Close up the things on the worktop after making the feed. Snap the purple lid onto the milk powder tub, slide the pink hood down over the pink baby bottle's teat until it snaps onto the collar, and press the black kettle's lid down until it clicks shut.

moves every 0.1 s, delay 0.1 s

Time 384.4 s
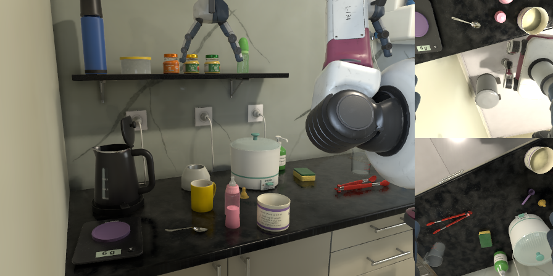C511 R606483471500600500400500495126t500425645i523574647m500574647r477574647e675445438 L502486462500600500600500505126t500576645i523426647m500426647r477426647e573445429

hold
L496504499500497500500
L491511499500494500500
L483519498500489500500
L476526497500485500500
L472531496500482500500
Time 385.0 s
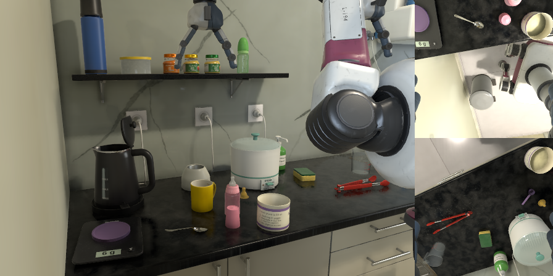C511 R606483471500600500400500495126t500425645i523574647m500574647r477574647e675445438 L497492461500600500599500517126t500576645i523426647m500426647r477426647e571446431

L471533495500480500500
L471533495500480501500
L471533496500480501500
L470533496500481501500e477514519
L470533496500481500500
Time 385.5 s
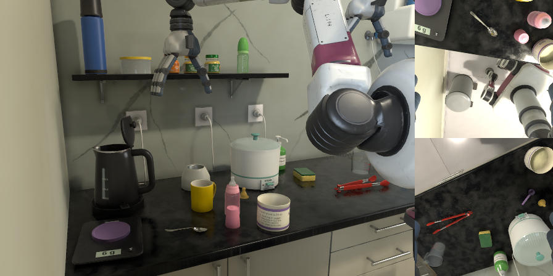C511 R606483471500600500400500495126t500425645i523574647m500574647r477574647e675445438 L482509459500600500586500550126t500576645i523426647m500426647r477426647e560450439

L471533496500480500500
L471533495500480501500
L471533495500480501500
L471533496500481501500
L470533496500481501500
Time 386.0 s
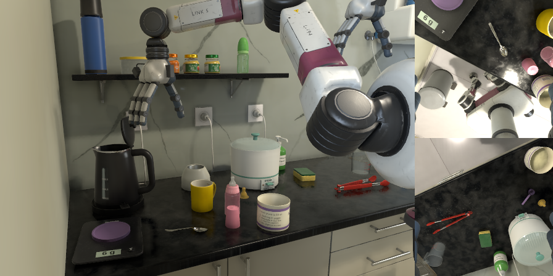C511 R606483471500600500400500495126t500425645i523574647m500574647r477574647e675445438 L466527456501600500563500578126t500576645i523426647m500426647r477426647e546458447

L470533496500480500500e471523512
L471533496500480500500
L471533496500481501500
L471533496500481501500
L471533495500480501500
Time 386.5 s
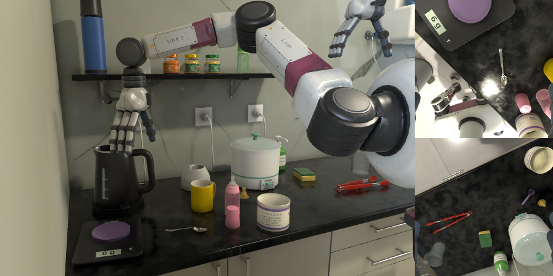C511 R606483471500600500400500495126t500425645i523574647m500574647r477574647e675445438 L451544454501600500532500595126t500576645i523426647m500426647r477426647e530470452

L470533495500480501500
L471534496501480501500
L472538496501481501500e471532500
L473544496500482500500
L477548497500486500500
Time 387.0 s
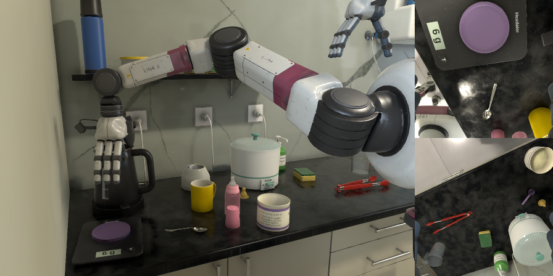C511 R606483471500600500400500495126t500425645i523574647m500574647r477574647e675445438 L435563452500600500496500600126t500576645i523426647m500426647r477426647e514484453

L484550498500490501500
L492543499501494501500
L497532499
L499519500
L500508500
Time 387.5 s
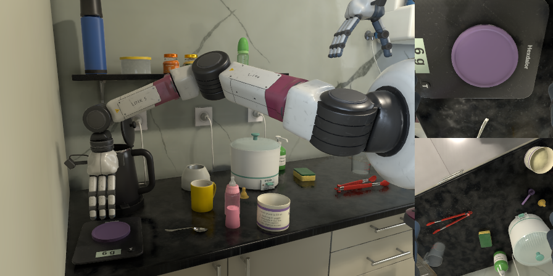C511 R606483471500600500400500495126t500425645i523574647m500574647r477574647e675445438 L429585451501600500483500599126t500576645i523426647m500426647r477426647e504499451

hold
hold
hold
L501508501t500495500i500505500m500505500r500505500e500508503
L502517502499500500500
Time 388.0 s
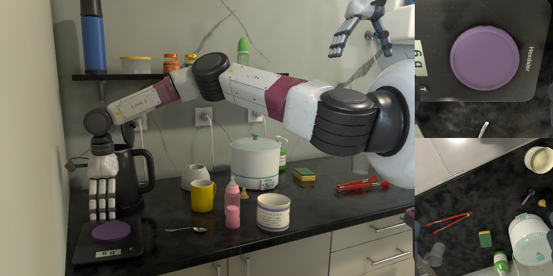C511 R606483471500600500400500495126t500425645i523574647m500574647r477574647e675445438 L429586451500600500483500599126t500576645i523426647m500426647r477426647e504500451

L503526502t500495500i500505500m500505500r500505500
L503530502t500497501i500501500m500501500r500501500
L502528501t500487503i500506502m500506502r500506502
L501523501t500497501i500502500m500502500r500502500
L501518500t500490502i500506501m500506501r500506501
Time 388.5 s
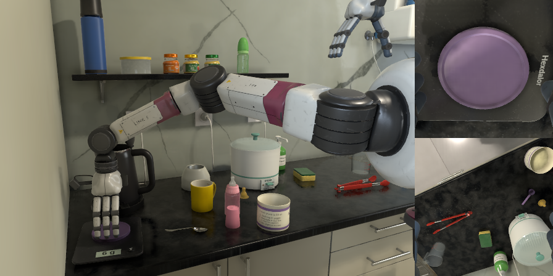C511 R606483471500600500400500495126t500425645i523574647m500574647r477574647e675445438 L431599452500600499483501599114t500566647i523434648m500434648r477434648e503507452

L500514500t500505498i500497499m500497499r500497499
L500508500i500497499m500497499r500497499
Lt500507498
Lt500505498
Lt500504499
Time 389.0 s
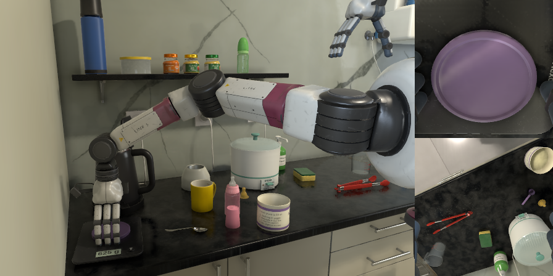C511 R606483471500600500400500495126t500425645i523574647m500574647r477574647e675445438 L431604452500600500483500599117t500568646i523433647m500433647r477433647e502510452

Lt500504498
L500502500t500492500i500508500m500508500r500508500
Lt500488500i500512500m500512500r500512500
Lt500487500i500512500m500512500r500512500
Lt500489500i500510500m500510500r500510500
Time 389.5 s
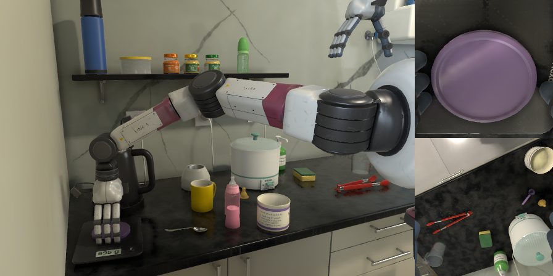C511 R606483471500600500400500495126t500425645i523574647m500574647r477574647e675445438 L431604452500600499483501599107t500565644i523440647m500440647r477440647e502511452

Lt500497501i500505500m500501500r500505500
Lt500502501i500501500m500502500r500501500
Lt500498502i500501501m500504501r500501501
Lt500493502i500502501m500507501r500502501
Lt500491502i500503501m500506501r500503501
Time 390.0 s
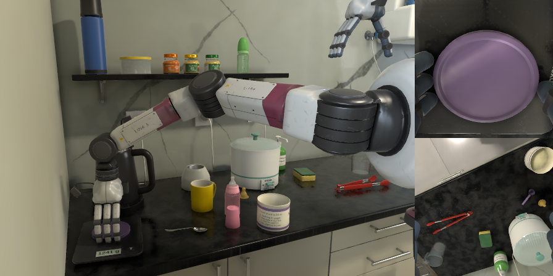C511 R606483471500600500400500495126t500425645i523574647m500574647r477574647e675445438 L431604452500600499483501599103t500563645i523444646m500442646r477444646e502511452

L500503500t500489501i500506500m500508500r500506500
hold
Li500506500m500509501
hold
Lt500489501i500506501m500510501r500505501
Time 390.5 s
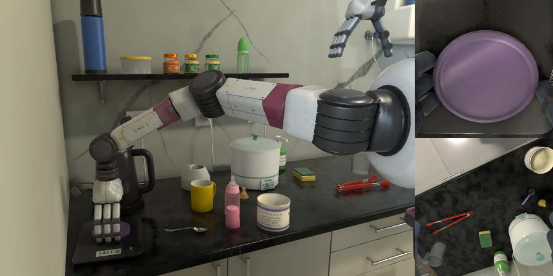C511 R606483471500600500400500495126t500425645i523574647m500574647r477574647e675445438 L431604452500600499483501599101t500562645i523446646m500443646r477446646e502511452

Le496495496
Le492486490
L500503500500499500500e488481485
Le487483484
L500502500e489484484
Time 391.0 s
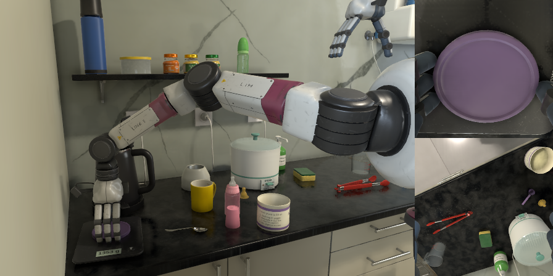C511 R606483471500600500400500495126t500425645i523574647m500574647r477574647e675445438 L431604452500600499483501598101t500562645i523447647m500443646r477447646e499506449

L500493501e493483488
L502482501e502481495
L507466501
L512454502
L518449503
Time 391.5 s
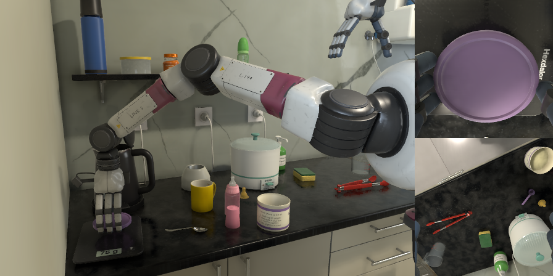C511 R606483472500600500400500495126t500425645i523574647m500574647r477574647e675446438 L433594452500600499482501598101t500562645i523447647m500443646r477448647e499496445

L524451503
L535460505
L546473507
L553486508
L556495509
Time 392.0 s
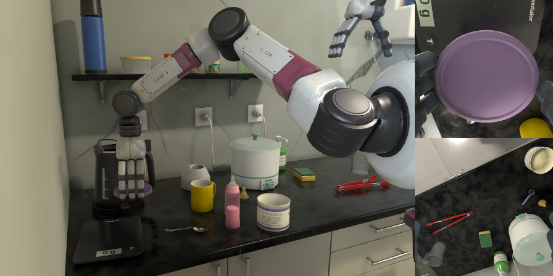C511 R606483471500600500400500495126t500425645i523574647m500574647r477574647e675446438 L450574455499600499482500598101t500562645i523447647m500443646r477448647e515475447

L558500509
L558501509
L558500509
L557500509
L555500509
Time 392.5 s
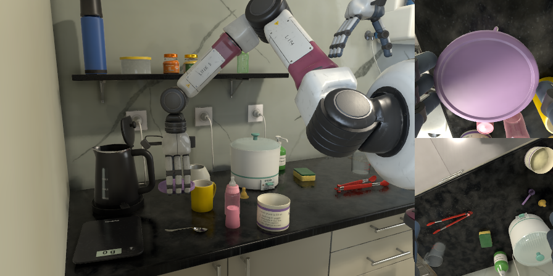C511 R606483471500600500400500495126t500425645i523574647m500574647r477574647e675446438 L480573459499600499482501598101t500562645i523447647m500443646r477448647e538464450

L552501508
L542500506
L529500504e524498501
L515500503
hold
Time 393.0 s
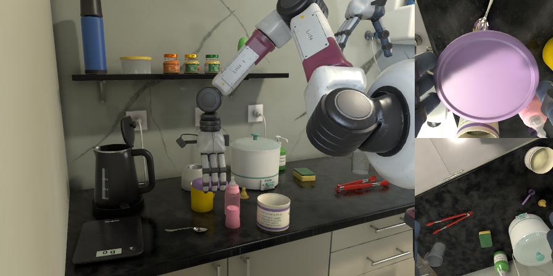C511 R606483471500600500400500495126t500425645i523574647m500574647r477574647e675445438 L502573463499600499482501598101t500562645i523447647m500443646r477448647e557460450

L500501500
hold
hold
L510501500500500499500
L522502501501500498500
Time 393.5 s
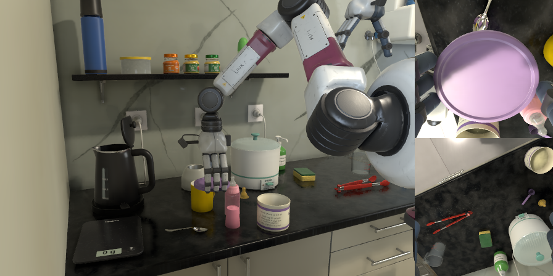C511 R606483471500600500400500495126t500425645i523574647m500574647r477574647e675445438 L503573463500600499482501598101t500562645i523447647m500443646r477448647e558460451

L535502502501500497500
L545503503501500496500
L550505505501501496500
L551506507501500495500e518492488
L551507510501500495500e509489486
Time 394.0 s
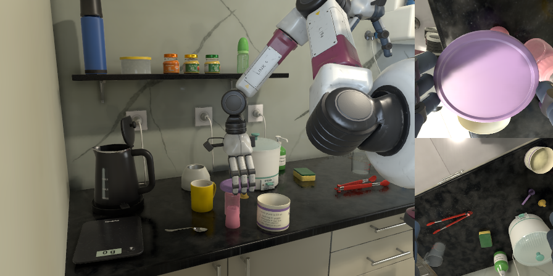C511 R606483471500600500400500495126t500425645i523574647m500574647r477574647e675445438 L524575465506600501483500599101t500562645i523447647m500443646r477448647e569458448

L550508512501500495500e504491489
L544512511501500496500e497494494
L536516510501500497500e493499501
L522518507e490504507
L510517503
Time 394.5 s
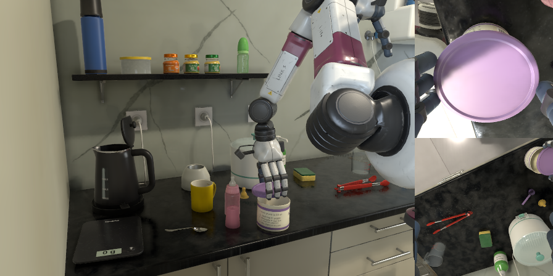C511 R606483471500600500400500495126t500425645i523574647m500574647r477574647e675445438 L547581470512599502483500598101t500562645i523447647m500443646r477448647e571455444

L503514500
L501510500500500499500
L503506501
L506502501
L505501501500500502500i500504500m500511501r500503500
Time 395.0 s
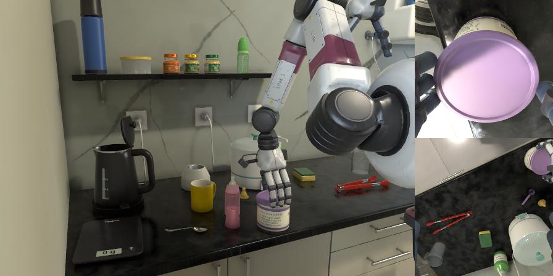C511 R606483471500600500400500495126t500425645i523574647m500574647r477574647e675445438 L549587471513599502483500598101t500562645i523447647m500443646r477448647e567457448

L503502501499500505500
L502503501499500507500
L503504500499500507500e518504500
L502504500499500506500e511503500
L501504500499500504500e507503501
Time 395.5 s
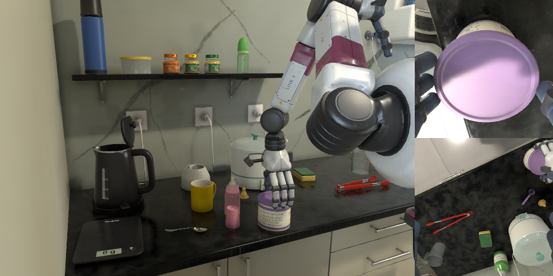C511 R606483471500600500400500495126t500425645i523574647m500574647r477574647e675445438 L550589471503600500482500598101t500562645i523447647m500444646r477448647e576459448

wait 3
Lt500492501i500503500m500508501r500502500
Lt500497500i500501500m500503500r500501500
Lt500501500i500499500m500499500r500499500
Lt500502500i500498500m500498500r500498500
Lt500503500i500496500m500497500r500496500
Lt500504500i500495500m500496500r500495500
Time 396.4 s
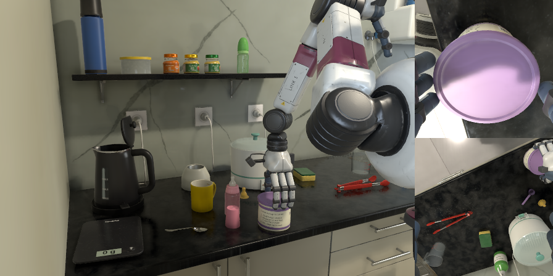C511 R606483471500600500400500495126t500425645i523574647m500574647r477574647e675445438 L550589471501600500483500598105t500564644i523446646m500442646r477446647e578460448

Lt500504500i500491500m500494500r500491500
Lt500501500m500496500
Lt500499501
Lt500498501
Lr500499500
Lt500499500
L500499500
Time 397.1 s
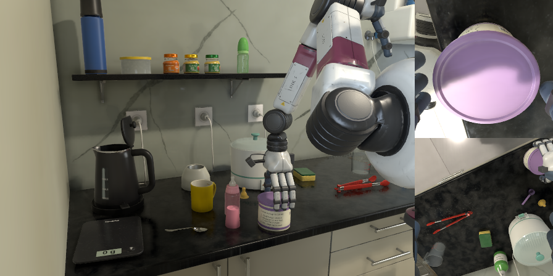C511 R606483471500600500400500495126t500425645i523574647m500574647r477574647e675445438 L550589471501600500483500598112t500566645i523437647m500437646r477437647e577460448

L500493501e502496495
L499486501499500500500e502492490
L499483501e501490488
L500485502e500491490
L500491501e499494494
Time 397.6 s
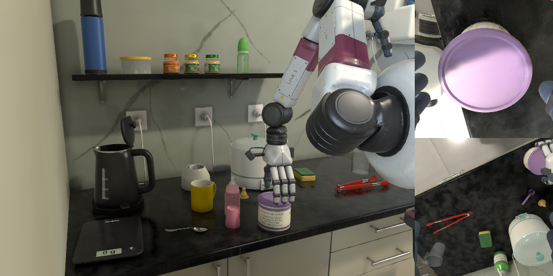C511 R606483471500600500400500495126t500425645i523574647m500574647r477574647e675445438 L550584471501600499483501598111t500566645i523437647m500437646r477437647e578457445

Le499498498
hold
hold
hold
L500501500t500491500i500509500m500510500r500508500
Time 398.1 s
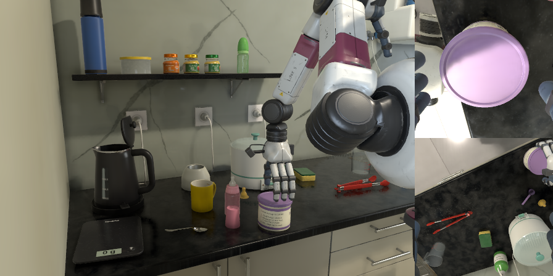C511 R606483471500600500400500495126t500425645i523574647m500574647r477574647e675445438 L550582472501600499483501598111t500566645i523437647m500437646r477437647e578456443

L500503501t500488500i500512500m500513500r500512500
L500503501t500489500i500512500m500513500r500512500
L500503500t500492500i500512500m500512500r500512500
L500503500t500495500i500505500m500506500r500505500
L500503500t500495500i500505500m500506500r500505500
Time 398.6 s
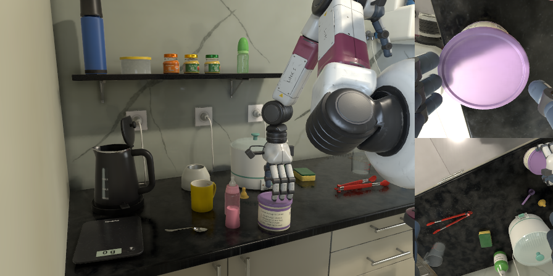C511 R606483471500600500400500495126t500425645i523574647m500574647r477574647e675445438 L550584472501600499483501598084t500554645i523451647m500452646r477451647e577456444

L500503500t500493500i500504500r500504500
L500503500t500500501i500503500r500502500
L500503500t500489500i500509500m500508500r500508500
L500503500t500496500i500501500m500500501r500502500
Lt500498499i500501500m500500501
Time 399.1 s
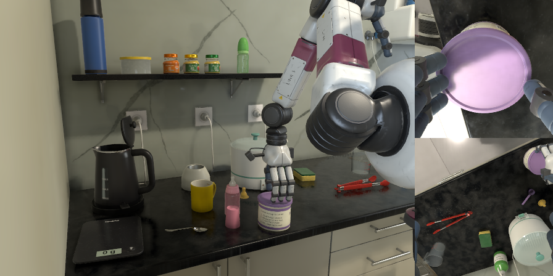C511 R606483471500600500400500495126t500425645i523574647m500574647r477574647e675445438 L550585472501600499483501598071t500548645i523458647m500459646r477457647e576457445

L500502500t500499499i500497500m500497500
L500503500
L500504500t500499500i500499500
L500506500
L500510500
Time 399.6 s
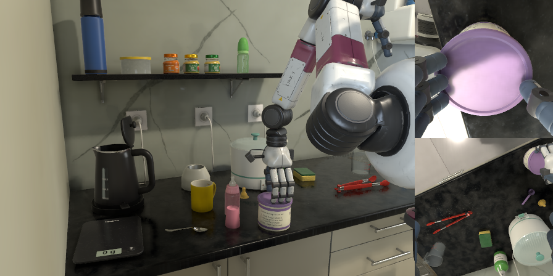C511 R606483471500600500400500495126t500425645i523574647m500574647r477574647e675445438 L550586472501600499483501598071t500545645i523456646m500457646r477457647e575457446

L500514500
L500517499499500500500
L500517499t500500501r500499501
L500517499i500500501
Lm500499501
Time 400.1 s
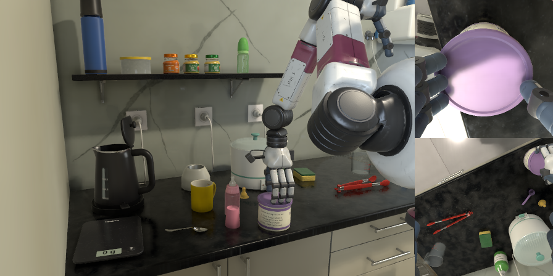C511 R607483471500600500400500495126t500425645i523574647m500574647r477574647e675445438 L550587472500600499483501598071t500546644i523456646m500457646r477457646e575458447

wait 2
L500508500t500494501i500506501m500506501r500505501
L499497500
L494482500r500505500
L487467498500499500500t500495500i500505500m500505500r500505500e506483480
L477468496500494500500t500495500i500504500m500504500r500505500e498485484
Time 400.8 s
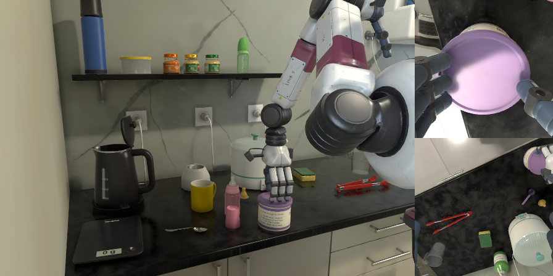C511 R606484472500600500400500495126t500425645i523574647m500574647r477574647e675445438 L549584472501600498483502598062t500542645i523461647m500461647r477461647e577457444

L467480497500488500500t500494500r500503500
L464492499500484500500t500481497i500510499m500510499r500509499
L465498498500483501500t500496500i500503500m500503500r500503500
L468500496500483501500t500502500i500499500m500499500r500500501
L468500496501483501500r500497500
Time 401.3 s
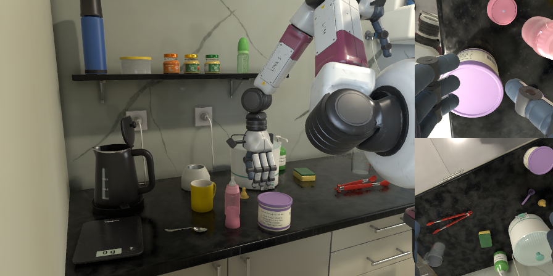C511 R606483472500600500400500495126t500425645i523574647m500574647r477574647e675445438 L534574471501600499462501593042t500529644i523469646m500469646r477468646e572453442

L469501498500483501500r500498500
L471501498500485501500i500499500m500499500
L478500498500489501500
L486500498500492500500
L493500499500496500500
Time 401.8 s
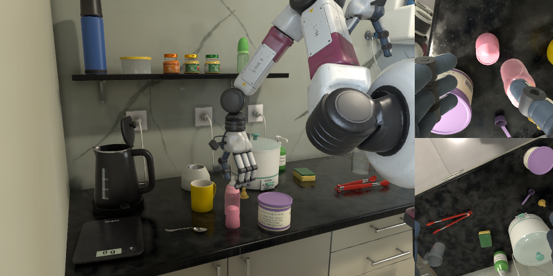C511 R606483471500600500400500495126t500425645i523574647m500574647r477574647e675445438 L518574469500600500439500579052t500536645i523466647m500466647r477466647e564455446

hold
hold
hold
L501510501
L502520502
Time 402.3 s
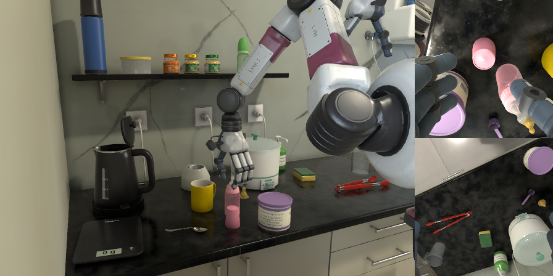C511 R606483471500600500400500495126t500425645i523574647m500574647r477574647e675445438 L517574469500600500436500577052t500536645i523466647m500466647r477466647e563456446

L503531503
L503538503
L503538503
L502533502
L501526500
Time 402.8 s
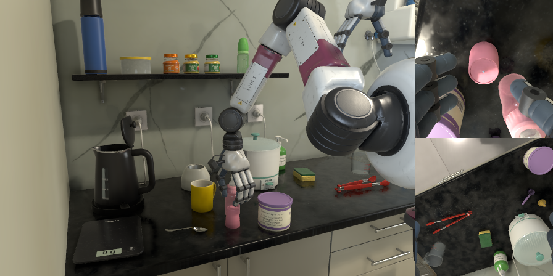C511 R606483471500600500400500495126t500425645i523574647m500574647r477574647e675445438 L518590470500600499436501577052t500536645i523466647m500466647r477466647e555463454

L500519500
L500510500
L500504500
hold
hold
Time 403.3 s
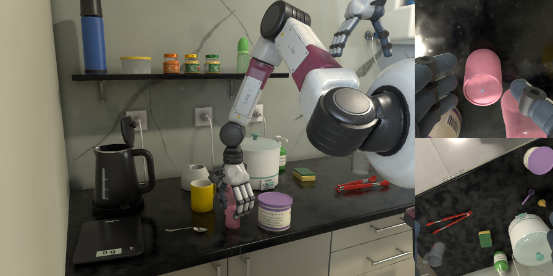C511 R606483471500600500400500495126t500425645i523574647m500574647r477574647e675445438 L518598470500600500436500577052t500536645i523466647m500466647r477466647e549468457

hold
L500501500t500495500i500505500m500505500r500505500
L500502500
L500503500t500495500i500505500m500505500r500505500
Lt500495500i500505500m500505500r500505500
L500502500t500495500i500505500m500505500r500505500
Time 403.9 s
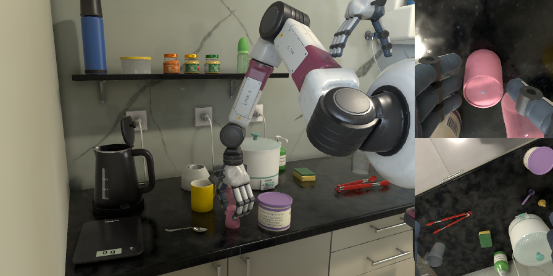C511 R606483471500600500400500495126t500425645i523574647m500574647r477574647e675445438 L518599470500600500436500577044t500532645i523470647m500470647r477470647e548469457

L500503500t500495500i500505500m500505500r500505500
L500503500t500495500i500505500m500505500r500505500
L500503500t500501500i500505500m500501500r500505500
Lt500501500i500505500r500505500
Li500505500r500505500
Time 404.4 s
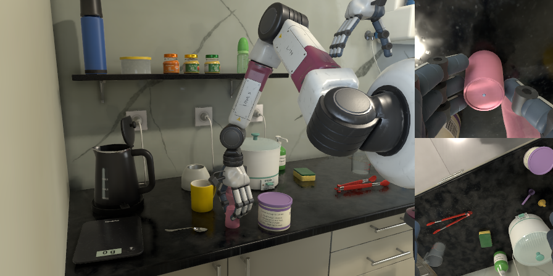C511 R606483471500600500400500495126t500425645i523574647m500574647r477574647e675445438 L518600470500600500436500577036t500528645i523477647m500474647r477478647e548469457

L500499500i500505500r500505500
L500496500i500505500r500505500
L500494500i500505500r500505500
L500492500i500505500r500505500
L500486500i500505500r500505500
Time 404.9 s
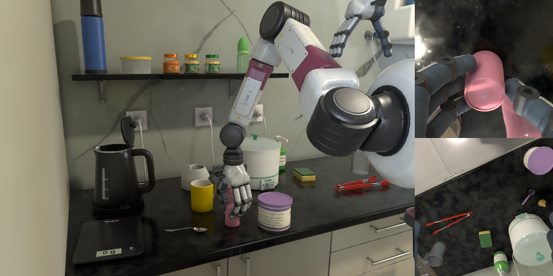C511 R606483471500600500400500495126t500425645i523574647m500574647r477574647e675445438 L518599470500600500436500577037t500529645i523484647m500474647r477485647e549468457

L500477500i500505500r500505500
L500464501i500501500r500505500
L501454503r500505500e530477481
L500449503r500506500
L500448504i500502499r500501499
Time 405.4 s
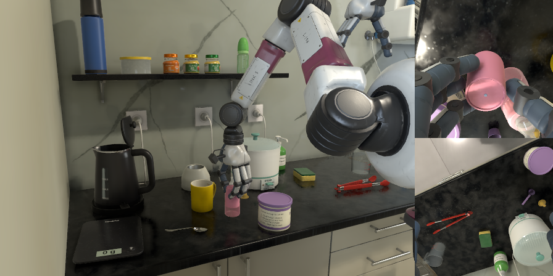C511 R606483471500600500400500495126t500425645i523574647m500574647r477574647e675445438 L518581471500600500436500577038t500530645i523487647m500474647r477490647e559460451

L501454513t500493498i500505498m500504499r500503498
L502463522t500487496i500508497m500507498r500506496
L501479525t500483495i500509497m500508498r500508496
L501493522t500485496r500508497
L500500513t500488497i500507498m500505499r500506498
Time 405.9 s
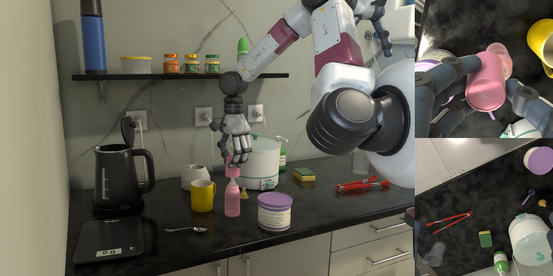C511 R606483471500600500400500495126t500425645i523574647m500574647r477574647e675445438 L519563480500600500436500577033t500527644i523489646m500477646r477492646e571455445

Lt500491498i500506498m500504499r500505498
L500500500
hold
hold
L501500510499500500500
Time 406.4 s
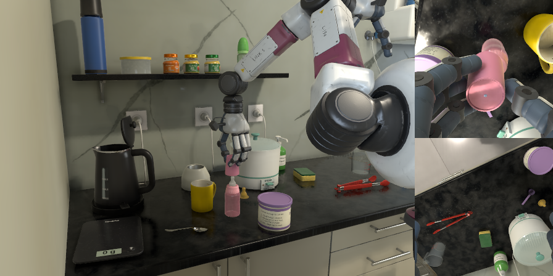C511 R606483471500600500400500495126t500425645i523574647m500574647r477574647e675445438 L519563482500600500436500577033t500527644i523489647m500477646r477492646e571457446

L503502519498500500500
L503511519
L502520513499500500500
L500524506
L500523502
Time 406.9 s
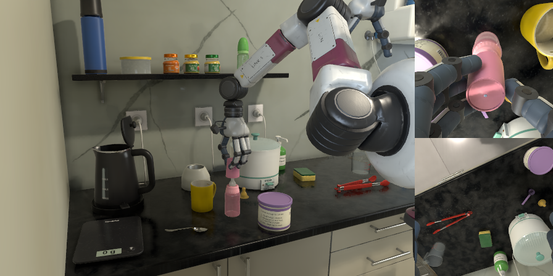C511 R606483471500600500400500495126t500425645i523574647m500574647r477574647e675445438 L520568489500600497436503577033t500527645i523489647m500477646r477492646e571462451

L500518501
L500514500
L500511500
L500511500
L500511500r500504499
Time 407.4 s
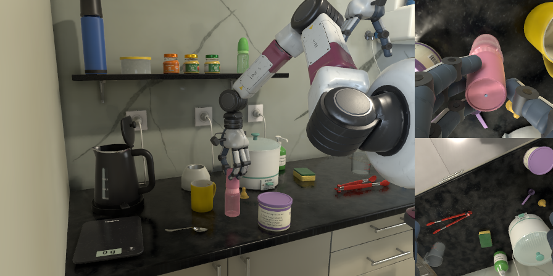C511 R606483471500600500400500495126t500425645i523574647m500574647r477574647e675445438 L520577489500600497436502577034t500528645i523489647m500476646r477492646e568466455

L500512500
L500516500t500488497m500506499
L500519500t500487497i500507498r500506498
L500518500499500499500t500485496i500508497m500507499r500507497
hold
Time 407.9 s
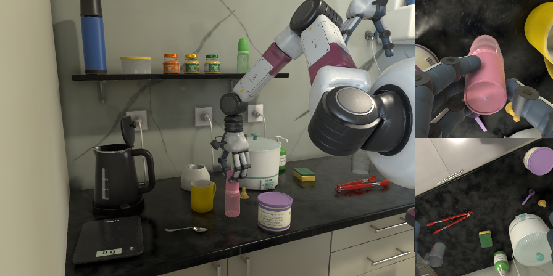C511 R607483471500600500400500495126t500425645i523574647m500574647r477574647e675445438 L520579489500600498436501577034t500528644i523488646m500476646r477492646e567467457

Li500508498
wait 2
L500510500
L500504500
L500499500
L500495500
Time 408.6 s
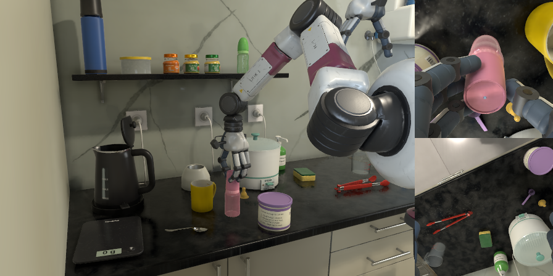C511 R606484471500600500400500495126t500425645i523574647m500574647r477574647e675445438 L520578489500600497436502577034t500528644i523488646m500475646r477492646e568467456

L501495500
Lt500488497i500508497m500507498r500506498
Lt500490498i500506498m500505499r500505499
hold
Lr500505498
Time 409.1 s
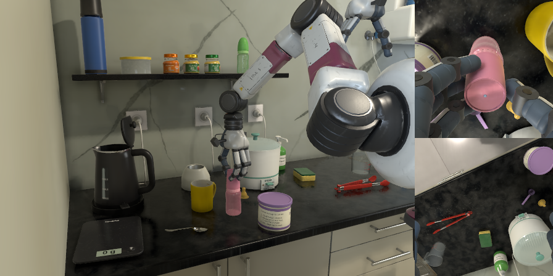C511 R606483471500600500400500495126t500425645i523574647m500574647r477574647e675445438 L520577489501600497436502577035t500528645i523488647m500475646r477492647e568466456

L500501500t500492498i500505498m500504499r500504498
L500504500t500493498r500503498
L500505500t500494499i500504499m500503500r500503499
Lt500495499r500502499
L500502500
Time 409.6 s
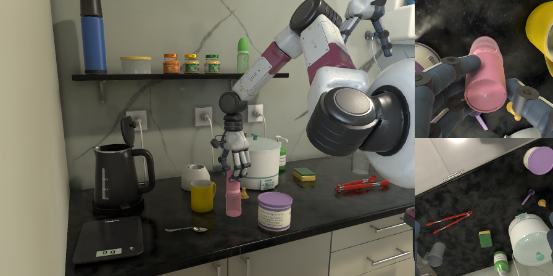C511 R606483471500600500400500495126t500425645i523574647m500574647r477574647e675445438 L520578489501600497436502577036t500529645i523488647m500475647r477491646e568467456

Lm500503499
L499502500t500494499r500503499
Lt500495499i500503499m500502499r500502499
Lt500498500i500501500m500501500r500501500
Lt500501500i500499500m500499500r500499500
Lt500502500i500498500m500498500r500498500
Lt500504500i500496500m500496500r500496500
Lt500505500i500495500m500495500r500495500
Lt500510500i500483500m500490500r500480500
Lt500506500i500479499m500494500r500477500
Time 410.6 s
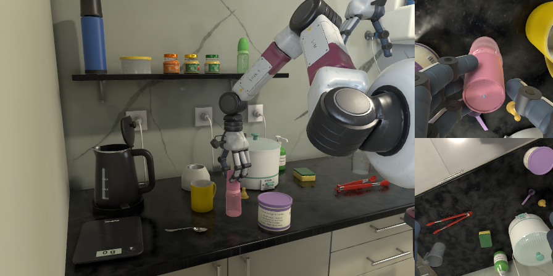C511 R606483471500600500400500495126t500425645i523574647m500574647r477574647e675445438 L520578489501600497436503577043t500532645i523485647m500471647r477489646e568467456

Lt500502500i500477499m500498500r500475499
Lt500498500i500490500r500487500
Li500499500r500497500
Li500504501r500503501
Li500504500
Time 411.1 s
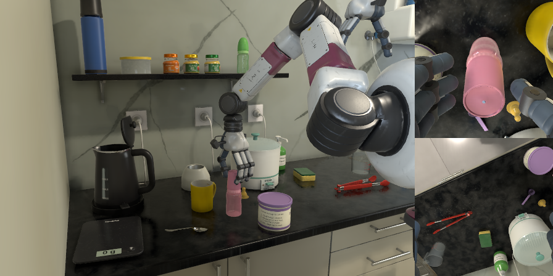C511 R606483471500600500400500495126t500425645i523574647m500574647r477574647e675445438 L520578489501600497436503577052t500536645i523463646m500467647r477464646e568467456

hold
hold
hold
hold
L500489500
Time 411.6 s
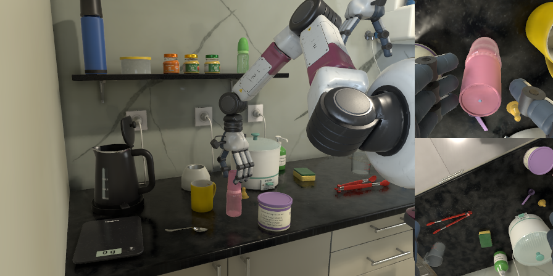C511 R606483471500600500400500495126t500425645i523574647m500574647r477574647e675445438 L520578489501600497436503577051t500535645i523467646m500467647r477467647e568467456

L499477500
L494466502
L487461504500500501500
L476462507500504504500
L468468509501508508500
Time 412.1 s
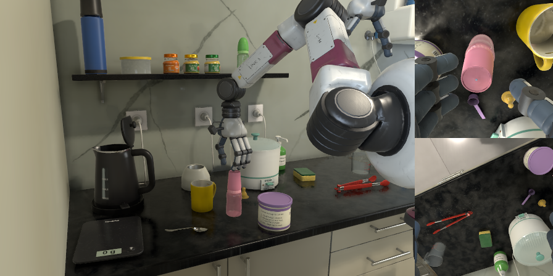C511 R606483471500600500400500495126t500425645i523574647m500574647r477574647e675445438 L517565490500600498436502577051t500535645i523467646m500467647r477467647e570462452

L466479510501511512500
L468488510502512514500
L470492509502513514500
L470492509502513515500
L470492509502513515500
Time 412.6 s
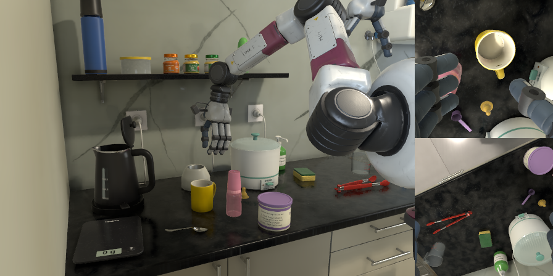C511 R606483471500600500400500495126t500425645i523574647m500574647r477574647e675445438 L500555495480598502453489587051t500535645i523467646m500467647r477467647e569461451

L470492510502513515500
L470492509502513515500
L470492509502513515500
L470492508502513514500
L469492509502513514500
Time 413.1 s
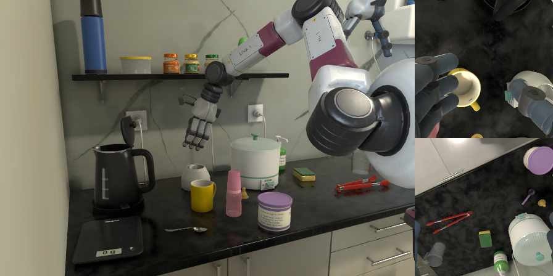C511 R606483471500600500400500495126t500425645i523574647m500574647r477574647e675445438 L484550500457589512480477595051t500535645i523467646m500467647r477467647e567462452

L469492509503513515500
L469493509503513515500
L470493508502513515500
L470493508502513514500
L471493508502512514500
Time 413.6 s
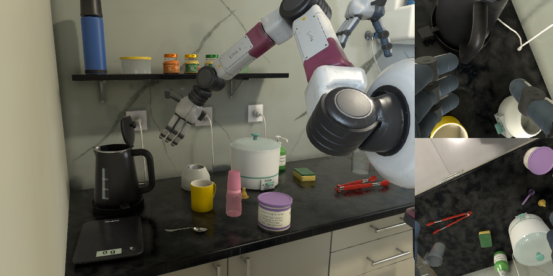C511 R606483471500600500400500495126t500425645i523574647m500574647r477574647e675445438 L467546505440575528509472596051t500535645i523467646m500467647r477467647e559461451

L472493507502511513500
L479495506502509510500
L485496504502507507500
L493498502
L498499501
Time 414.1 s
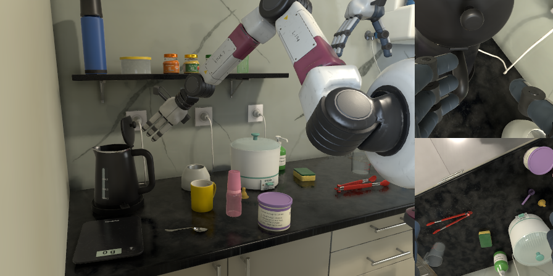C511 R606483471500600500400500495126t500425645i523574647m500574647r477574647e675445438 L454542508433561541532474591051t500535645i523467646m500467647r477467647e546459448

hold
hold
hold
L490501499
L481501499
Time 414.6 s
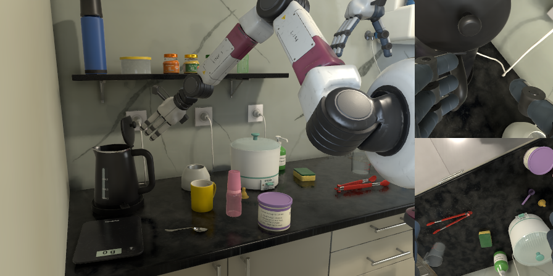C511 R606483471500600500400500495126t500425645i523574647m500574647r477574647e675445438 L453542509433561542533473591051t500535645i523467646m500467647r477467647e545459448

L477501499
L478500500
L482499501
L484499501500500501500
L482500501
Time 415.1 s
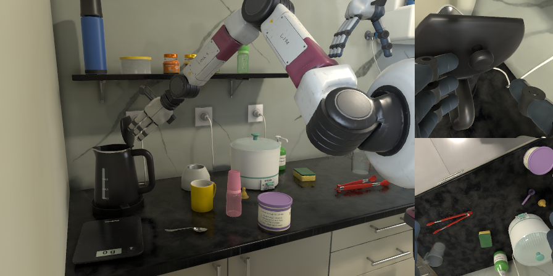C511 R606483471500600500400500495126t500425645i523574647m500574647r477574647e675445438 L443542508433561542533474591051t500535645i523467646m500467647r477467647e536461447

L480500501
L476500501
L472500501
L470500501
L469500501
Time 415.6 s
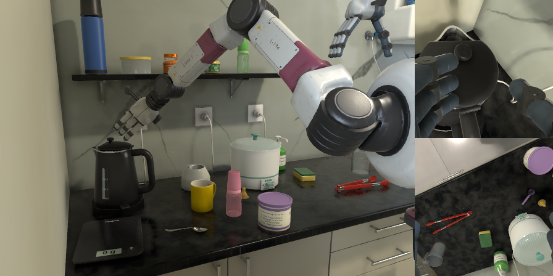C511 R606483471500600500400500495126t500425645i523574647m500574647r477574647e675445438 L430542509432560542533474591051t500535645i523467646m500467647r477467647e527465447

L470500502
L472501502
L478504501
L485509501
L492511501
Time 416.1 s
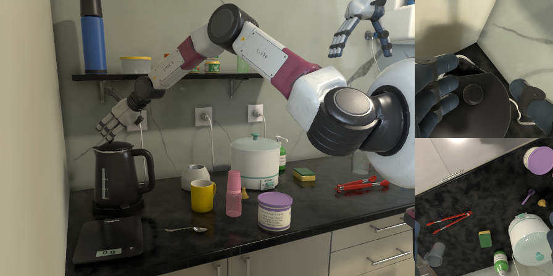C511 R606483471500600500400500495126t500425645i523574647m500574647r477574647e675445438 L416544510432561542533474591051t500535645i523467646m500467647r477467647e515472445

L497511500
L500511500
L501512500
L501516501
L501517501r500498501
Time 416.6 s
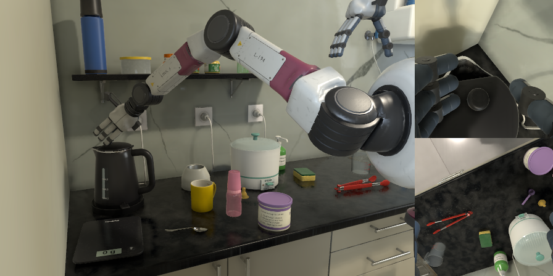C511 R606483471500600500400500495126t500425645i523574647m500574647r477574647e675445438 L415547509431559542534474591051t500535645i523467646m500467647r477469646e513476446

L501517501r500497501
hold
Lr500495502
Lr500494503
hold
L502510501t500508500i500492500m500492500r500483503
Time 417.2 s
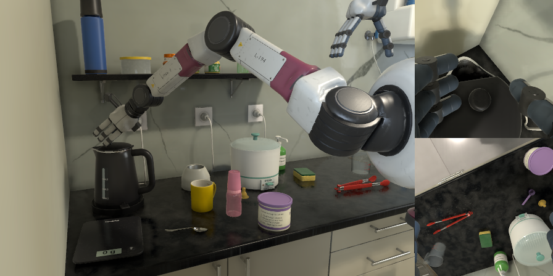C511 R607483471500600500400500495126t500425645i523574647m500574647r477574647e675445438 L414548509431559542534476591051t500535645i523467646m500467647r477470645e513477447

L503501500t500514500i500485500m500485500r500474502
L505489497t500514500r500470501
L508477493r500471499
L518470488r500490498
L531473481r500506499
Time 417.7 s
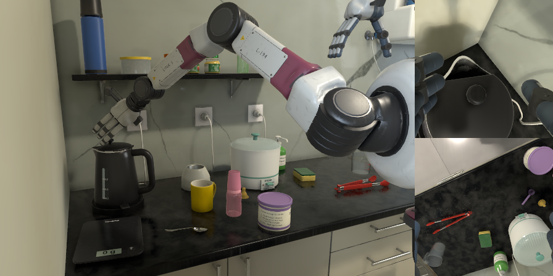C511 R606483471500600500400500495126t500425645i523574647m500574647r477574647e675445438 L417541508432560542533474591078t500548645i523453646m500453647r477441647e515471445

L539479477r500511500
L539482476
L533485479
L524489484r500502500
L515495491
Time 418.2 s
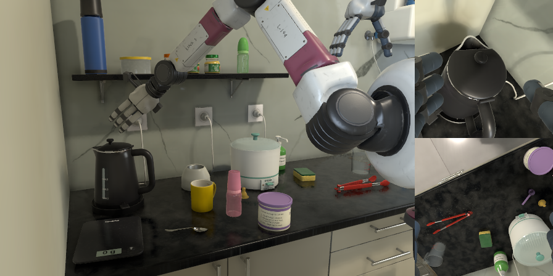C511 R606483471500600500400500495126t500425645i523574647m500574647r477574647e675445438 L436531497432560542533473591079t500549645i523452646m500452647r477451646e530454436

L506499497
hold
L500500500
hold
hold
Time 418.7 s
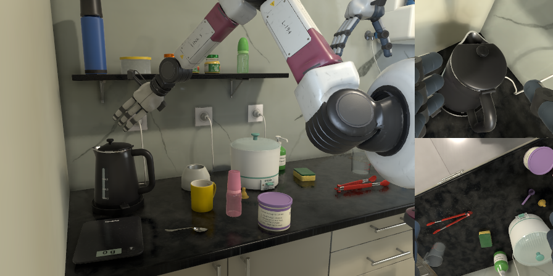C511 R606483471500600500400500495126t500425645i523574647m500574647r477574647e675445438 L438530495432560542533474591080t500550645i523452646m500452647r477451646e533451434

hold
hold
hold
hold
hold
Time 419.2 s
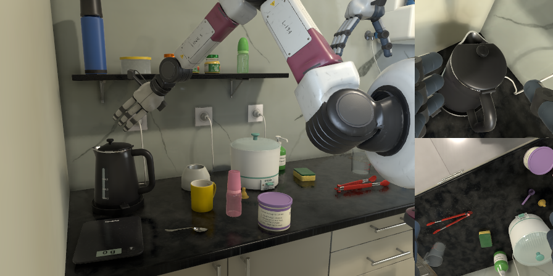C511 R606483471500600500400500495126t500425645i523574647m500574647r477574647e675445438 L438530495432560542533474591080t500550645i523452646m500452647r477451646e533451434

hold
hold
hold
hold
hold
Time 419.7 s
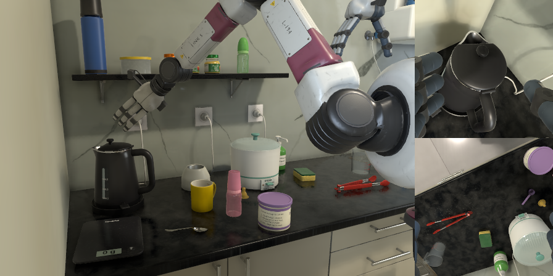C511 R606483471500600500400500495126t500425645i523574647m500574647r477574647e675445438 L438530495432560542533474591080t500550645i523452646m500452647r477451646e533451434

done
